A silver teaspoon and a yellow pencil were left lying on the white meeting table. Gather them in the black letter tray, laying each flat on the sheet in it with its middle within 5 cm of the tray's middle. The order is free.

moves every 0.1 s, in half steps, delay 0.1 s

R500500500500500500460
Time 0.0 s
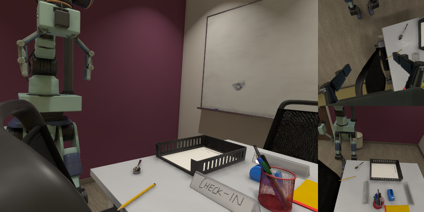C505 R426498382500600500580500559138e380405454

R511508501500504500460
R528522503498512499460
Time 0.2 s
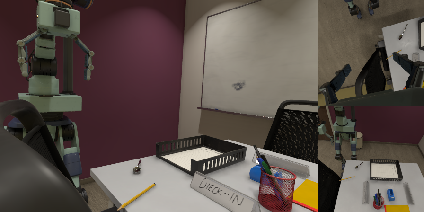C505 R426498382500600500581500559137e380405454

R549542504495522495460
R567560506490532494460
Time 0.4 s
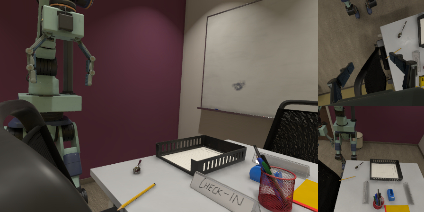C505 R430501382501600499584500554115e382406454

R578568507488540495460
R583570510488542495460
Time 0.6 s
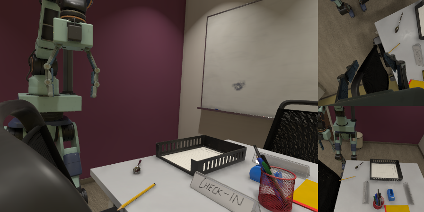C505 R435506383502600497589500546093e386408454

R582570508488542495465
R584570508486542495500
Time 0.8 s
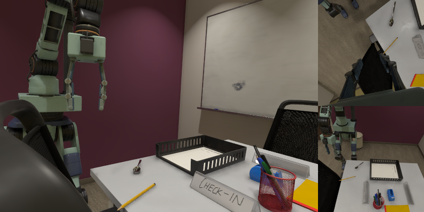C505 R446516384502600491596500528057e392411454

R586570507486542495500
R584570508487542497500
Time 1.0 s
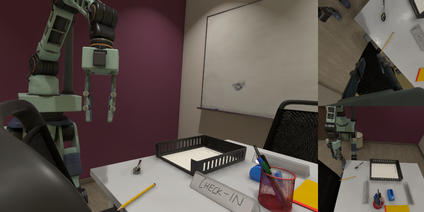C505 R455523385502599486599500512044e399416455

R584570508487544499500
R587572509485544500500
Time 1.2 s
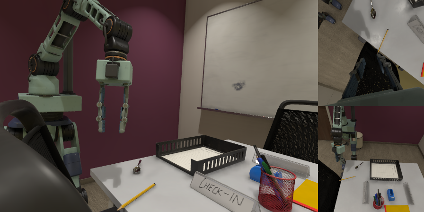C505 R464531386499598482600500496044e408422456

R582576508485542500500
R574582506486542501500
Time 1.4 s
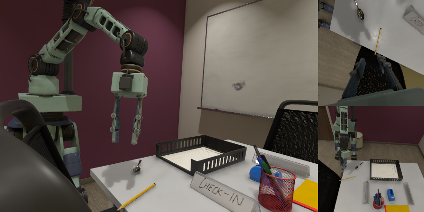C505 R473539387496597477598500479044e417431458

R563588505486542503500
R552594503488540503500
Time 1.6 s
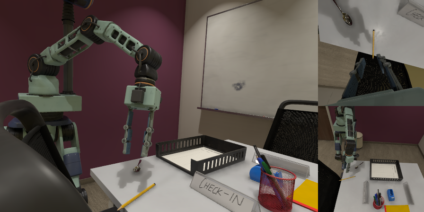C505 R479546387492596475595500468044e425444459

R536590503490532500500
R519582501492520500500
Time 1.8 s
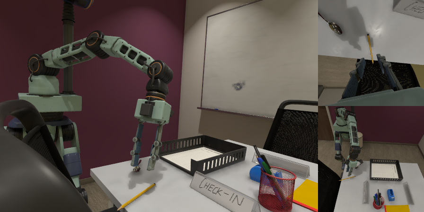C505 R486558388485595472587500451044e431458459

R508560500496510499500
R504540499
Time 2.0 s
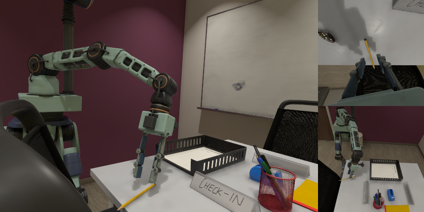C505 R488566388482594470584499446044e433470458

R501522498
hold
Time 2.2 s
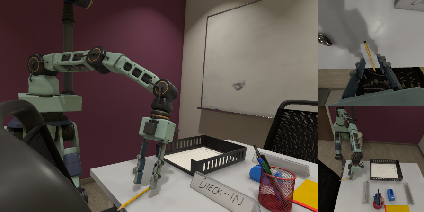C505 R488570388482594471583499445044e433475457

R500502500
hold
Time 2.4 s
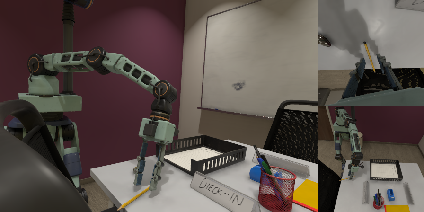C505 R488570388483594470584498445044e433475457

hold
R498502500
R497506503
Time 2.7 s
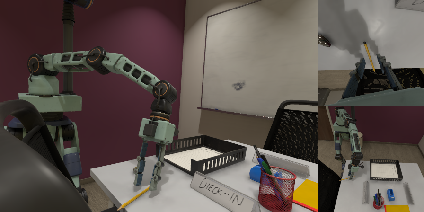C505 R488570388483594470584498445044e433475457

R497508503
R497510503
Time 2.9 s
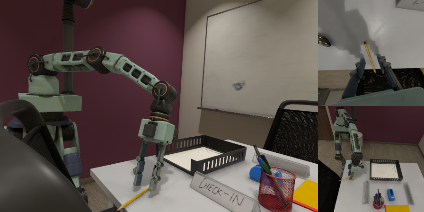C505 R487571388483594470584498445044e433475457

R495510503
R496510501
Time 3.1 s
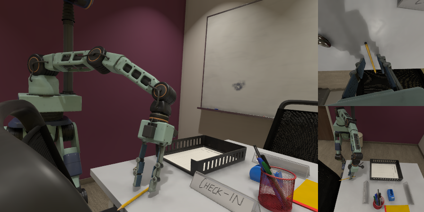C505 R487572388483594470584498445044e433475458

R500510500
R500512500
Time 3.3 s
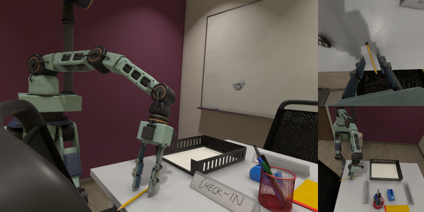C505 R487573389483594470584498445044e433475458

R500512500
R500500500
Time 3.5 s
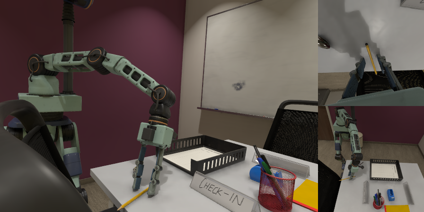C505 R487574389483594470584498445044e433475458

hold
hold
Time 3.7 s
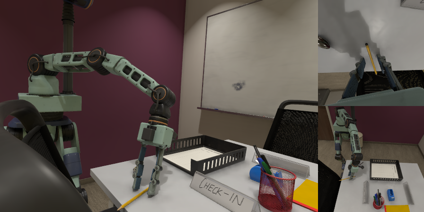C505 R487574389483594471584498445044e433476458

hold
hold
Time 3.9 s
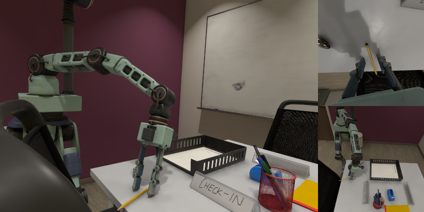C505 R487574389483594470584498445044e433476458

hold
R498504500500500500473
R498506500500500500463
R500506498
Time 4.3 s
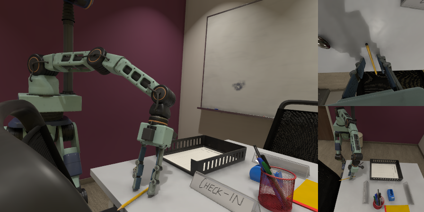C505 R487574389483594471584498445042e433475458

hold
hold
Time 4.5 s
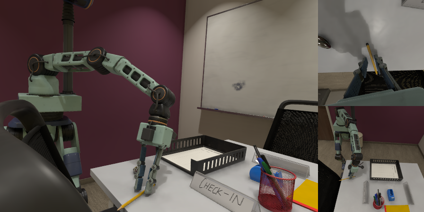C505 R486574389483594471584498445019e433476458

hold
hold
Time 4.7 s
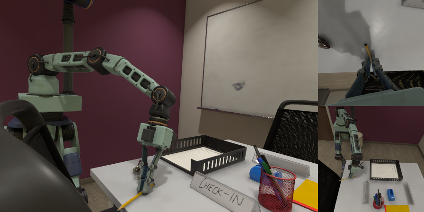C505 R486575389483594471584498445007e433476458

R502502500500500500497
hold
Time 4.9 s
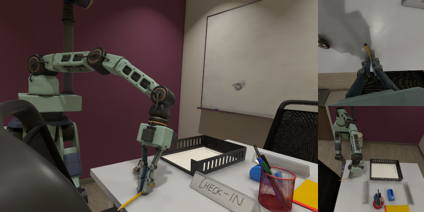C505 R486575389483594471584498445007e433476458

hold
R500502500
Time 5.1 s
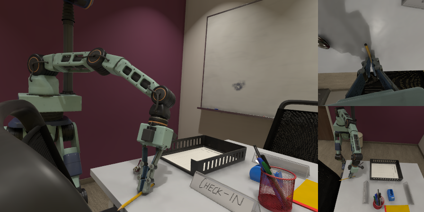C505 R486575388482594471584498445006e433476458

hold
hold
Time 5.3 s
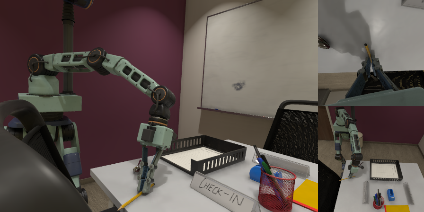C505 R486575388483594471584498445006e433476458

R500480500
R500452502500498500500
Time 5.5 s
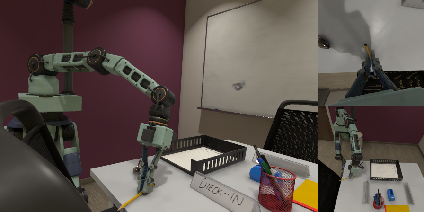C505 R486574389483594471584498445006e433476458

R506420507500490500500
R511406518500482498500
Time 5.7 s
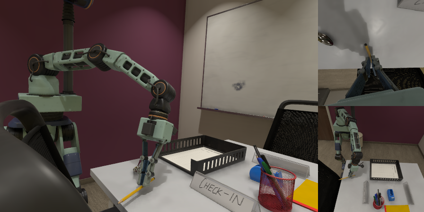C505 R487568389483594470584498446006e433471459

R524406537498474499500
R535418557498468499500
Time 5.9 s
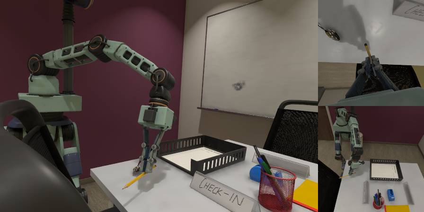C505 R488557391487594469588497453006e433462462

R549446574500464498500
R556470583499464496500
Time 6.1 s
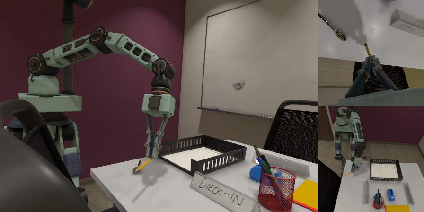C505 R491551396490594467592496462006e432452467

R559488588499464496500
R557496589499464496500
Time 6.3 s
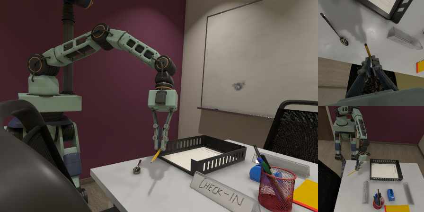C505 R499547407498594465597494479006e432447473

R559500588499464496500
R560500590501464496500
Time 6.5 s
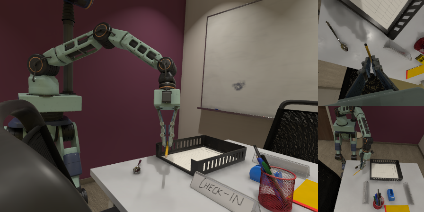C505 R505547417504594465599493492006e432444478

R562500590501464496500
R562500590501462496500
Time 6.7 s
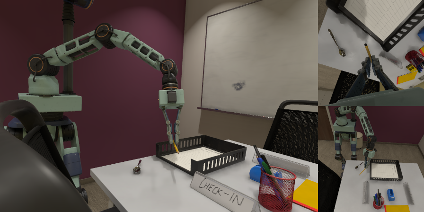C505 R512547426510594466599491506006e432443482

R560500590501462496500
R559500588503464495500
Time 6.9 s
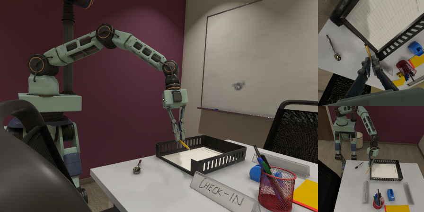C505 R519547436516593468597490520006e433443485

R561500588503464495500
R561502588501464496500
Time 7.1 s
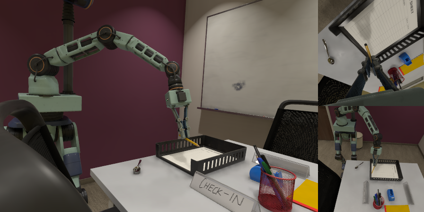C505 R525547446522593472594488533006e433444487

R561508588503464495500
R559518588503464497500
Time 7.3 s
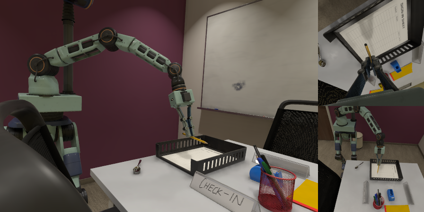C505 R532547455527593475588487545006e434446489

R554540575501474498500
R545562563501486498500
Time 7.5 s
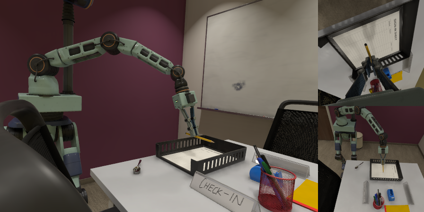C505 R538550465530593480582486556006e436450490

R532576544501492498500
R518576524
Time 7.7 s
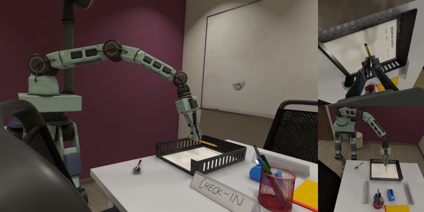C505 R543557471531593481579485559006e438459492

R507568511
R503556503
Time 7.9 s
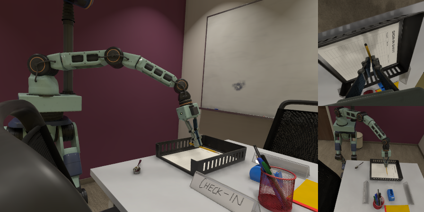C505 R544565473531593482579485560006e440467493

R502540500
R501526498
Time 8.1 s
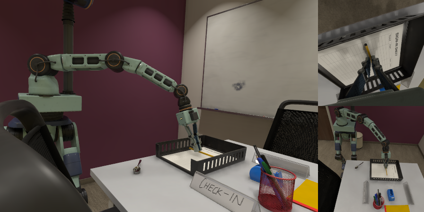C505 R544570473532593482579485560006e441471493

R500512498
hold
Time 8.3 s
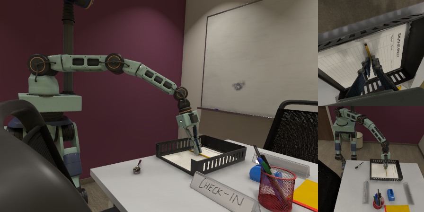C505 R544573473532593482579485560006e441474493

hold
hold
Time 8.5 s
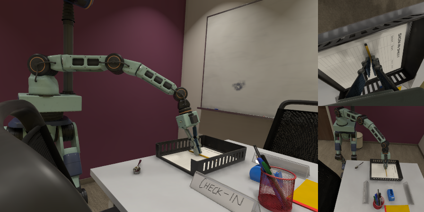C505 R544573473532593482579484559006e441474493

R500500500500500500508
hold
hold
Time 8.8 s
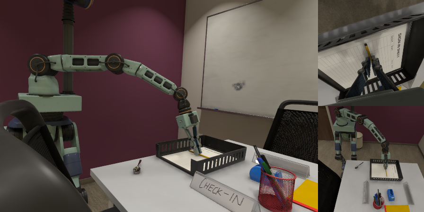C505 R544573473532593482579484559006e441474493

hold
hold
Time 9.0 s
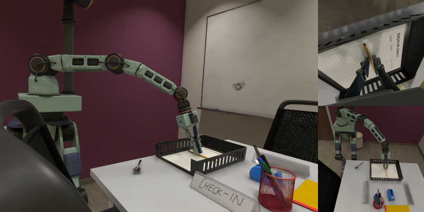C505 R544573473532593482579484559015e441474493

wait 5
R500478500
R496452499500504500530
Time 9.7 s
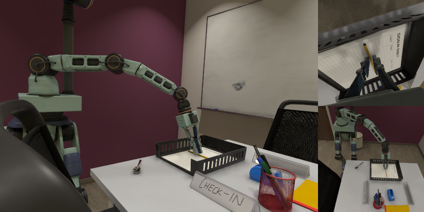C505 R544573473532593482579485559015e441474493

R484422492498512500500
R465412484497518505500
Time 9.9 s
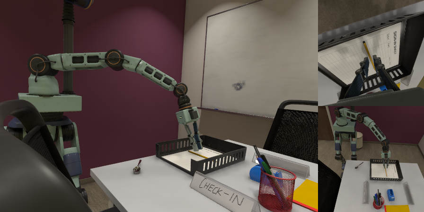C505 R543566473532593481580484558022e440469493

R444422473498524507500
R422446462498530507500
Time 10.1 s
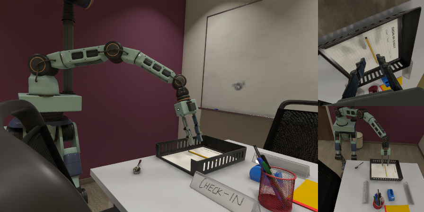C505 R539556471529593478585486552045e439460495

R408472455498530507500
R404488452496530507500
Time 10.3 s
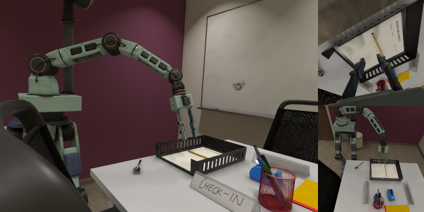C505 R530551466524593474590488542044e436450497

R401498450496532509500
R401500449498532509500
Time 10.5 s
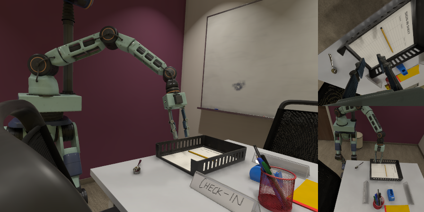C505 R522551462521593471593490535044e432442498

R403500450498530509500
R401502449498530509500
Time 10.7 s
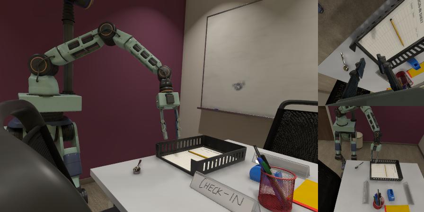C505 R509551455513594468598493521044e430437499

R403506450500530508500
R405514449500530508500
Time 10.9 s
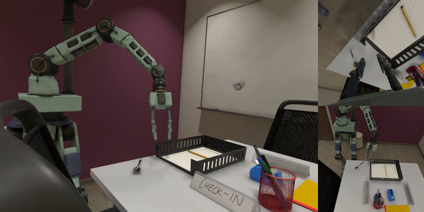C505 R498551450507594466599496510044e428433499

R410534454500524506500
R424554461500514506500
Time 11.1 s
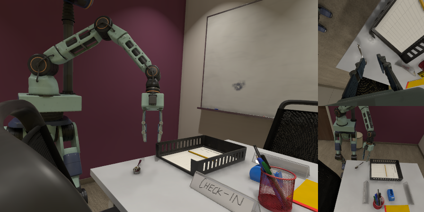C505 R488553445502594466600498499044e426430498

R450564473499508504500
R474566486
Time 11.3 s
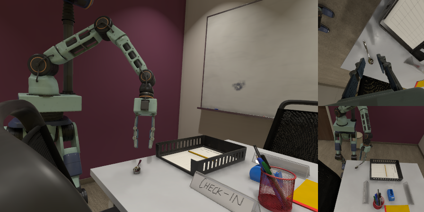C505 R480559441498594466600500495044e426431497

R491554496500500500500
R496536499
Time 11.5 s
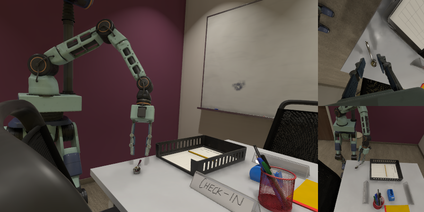C505 R478566440498594466600500494044e429435497

R500516500
hold
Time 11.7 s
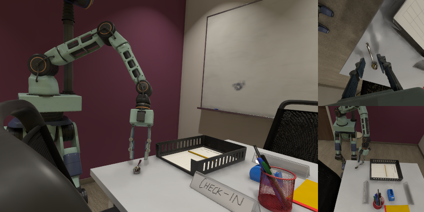C505 R478569440498594466600500494044e430437496

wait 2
R500500500
R500502500
R500514500
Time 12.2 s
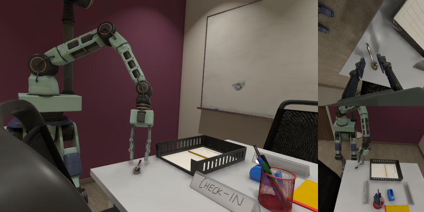C505 R478570440498594466600500494044e430438496

R500524500
R502522500
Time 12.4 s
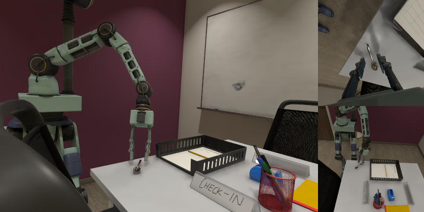C505 R478571440498594466600500494044e431438496

R502514500
R500508500
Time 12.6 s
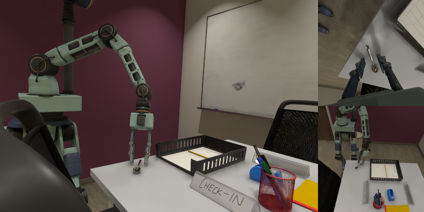C505 R478573440498594466600500494044e432440496

hold
hold
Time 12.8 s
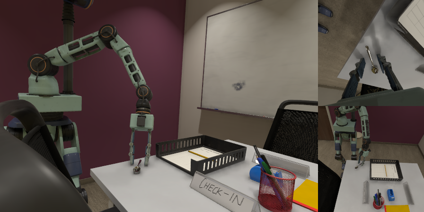C505 R478574440498594466600500494044e432441496

R498502500500498500472
hold
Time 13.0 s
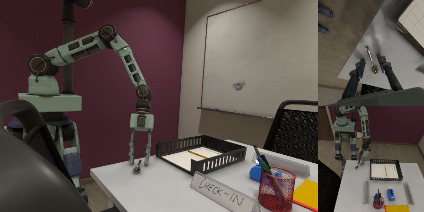C505 R478574440498594466600500494044e432441496

R500504500500500500500
hold
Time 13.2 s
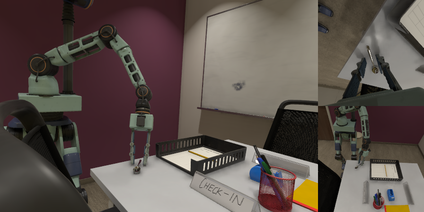C505 R478574440498594466600500495036e432441496

hold
hold
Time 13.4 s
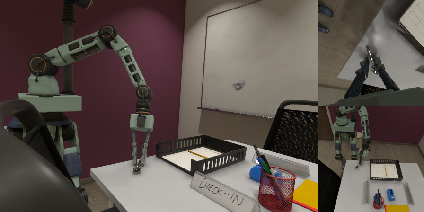C505 R478574440498594466600500495016e432441496

R500502500500500500492
R500502500500500500492
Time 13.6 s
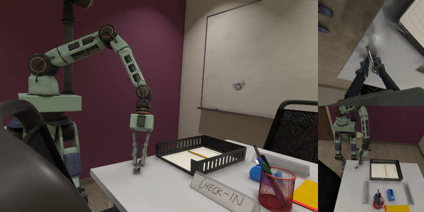C505 R478574440498594466600500495016e432441496

R500502500500500500493
R500500500
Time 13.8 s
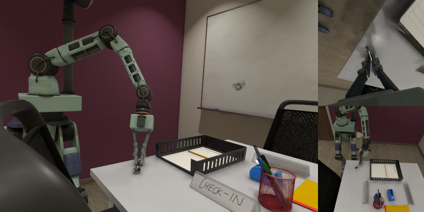C505 R478574440498594466600500495008e432441496

hold
R500500500500500500497
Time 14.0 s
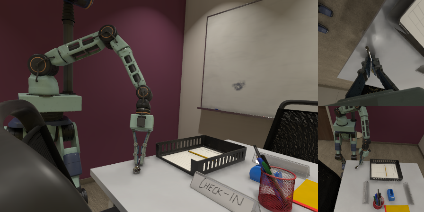C505 R478574440498594466600500495007e432441496

hold
hold
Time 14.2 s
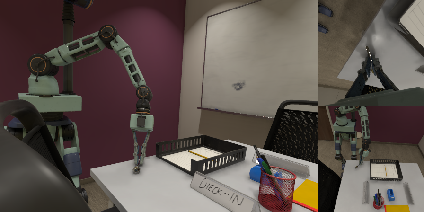C505 R478574440498594466600500495006e432441496

hold
hold
R500498500
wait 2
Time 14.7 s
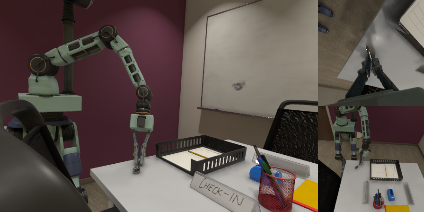C505 R478574440498594466600500495006e432441496

hold
R500476500
R502448501500498500500
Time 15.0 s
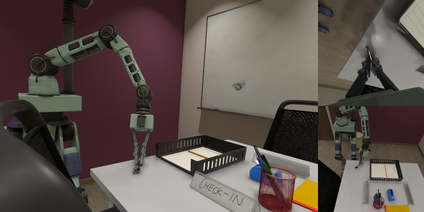C505 R478574440498594466600500495006e432441496

R514420507500488498500
R531410515500478498500
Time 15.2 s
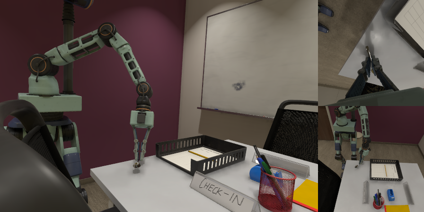C505 R478569440498594466600500495006e430437496

R554420526500472500500
R579438536500470500500
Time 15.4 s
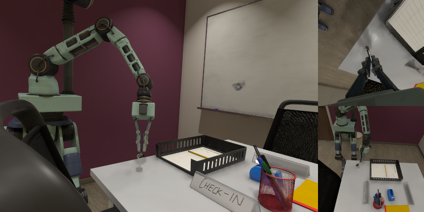C505 R480562441501594466600499501006e426431497

R593466543500470500500
R600486545500470500500
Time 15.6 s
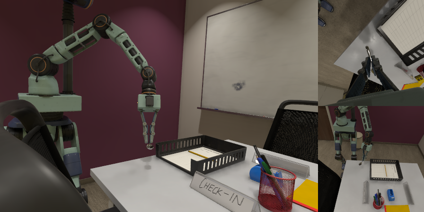C505 R489552445506594466599499514006e425429497

R602496545500468500500
R602500545500468498500
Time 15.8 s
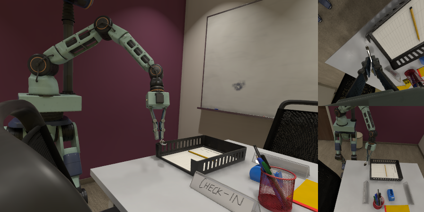C505 R500550450509594467597499526006e427432497

R602502545500468498500
R602508547500468498500
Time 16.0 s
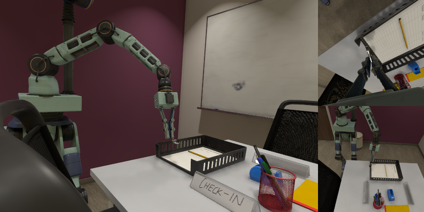C505 R511550455513594469593499537006e430437496

R597524544501470498500
R588542538501474496500
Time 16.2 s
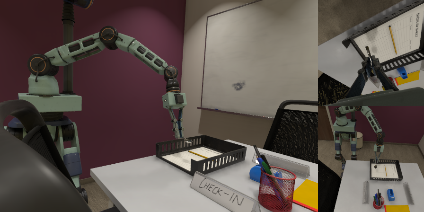C505 R522551460517594470588500548006e434445496

R567562529501482496500
R544574520500490498500
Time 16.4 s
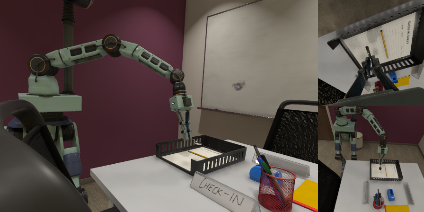C505 R532555464520594472583499556006e437455494

R523568511
R511558503
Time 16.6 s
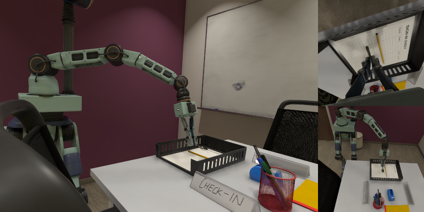C505 R537562466521594473580499559006e440466494

R504542499
R502528500
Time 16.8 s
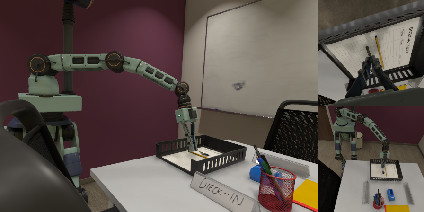C505 R538568467521594473580499560006e441473494

R502514500
R500504500
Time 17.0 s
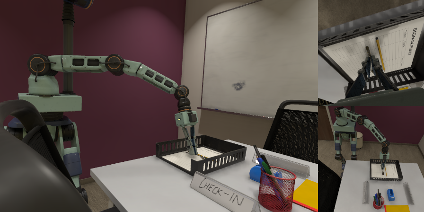C505 R538572467521594473580499560006e441476493

hold
hold
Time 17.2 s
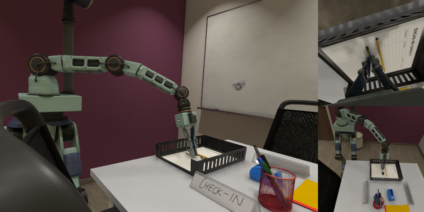C505 R538573466522594473580499560006e441476493

R500500500500500500508
hold
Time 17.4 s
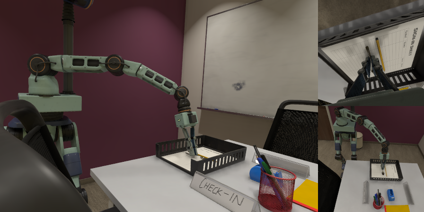C505 R538573467522594473580499560006e441476493

hold
hold
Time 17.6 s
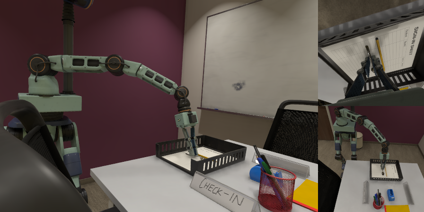C505 R538573467522594473580498560014e441476493

R500498500
R500480500
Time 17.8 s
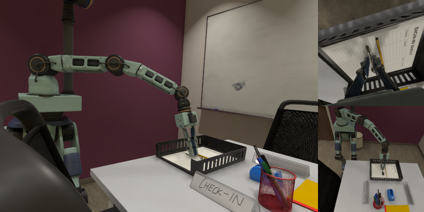C505 R538573466522594473580499560014e441476493

R498458500502500500540
R492430502502500501540
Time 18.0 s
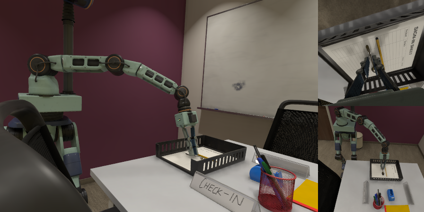C505 R538572466522594473580499560014e441474493

R484410502505500505540
R474402502516500513540
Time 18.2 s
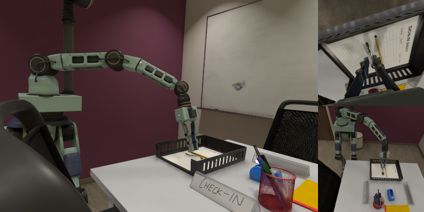C505 R537564467522594474580498560021e440468494

R463404499526500522536
R456412499529500526500
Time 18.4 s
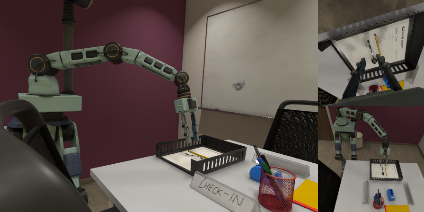C505 R536556467520595476580498560040e439460492

R453424501527500524500
R460444504521500517500
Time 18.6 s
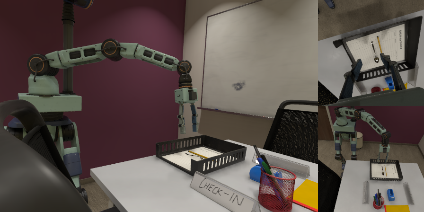C505 R531544467510599489580499560069e438458486

R471466501513500511500
R484484502508500506500
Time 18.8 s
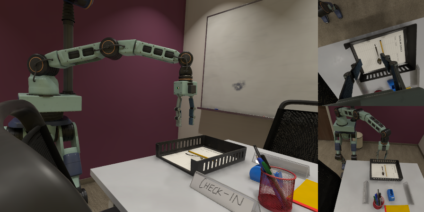C505 R526537467504600497580499560069e437457483

hold
R498502499500500502500
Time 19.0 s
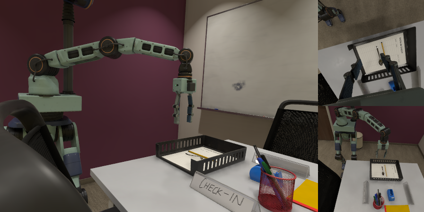C505 R525535468502600500580499560069e437457482

hold
hold
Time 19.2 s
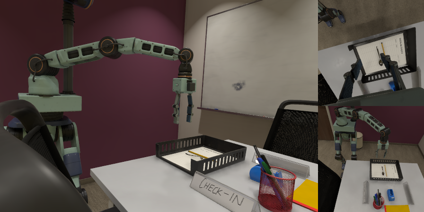C505 R524535468501600501580499560069e437457482

hold
hold
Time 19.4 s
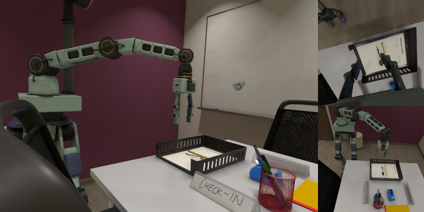C505 R524535467501600500580499560069e437458481

hold
hold
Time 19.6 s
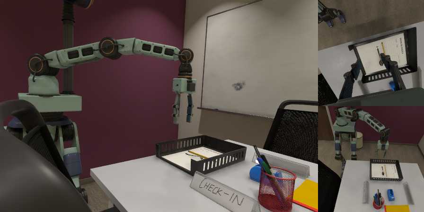C505 R524535467501600500580499560069e437458481

hold
hold
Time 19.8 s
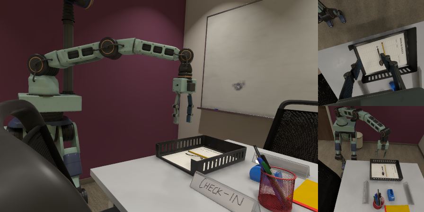C505 R524535467501600500580499560069e437458481

hold
hold
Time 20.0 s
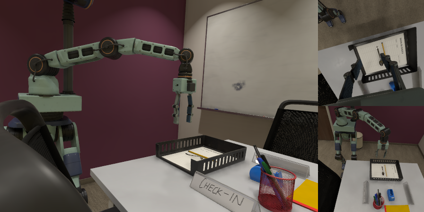C505 R524535467501600500580499560069e437458481

done
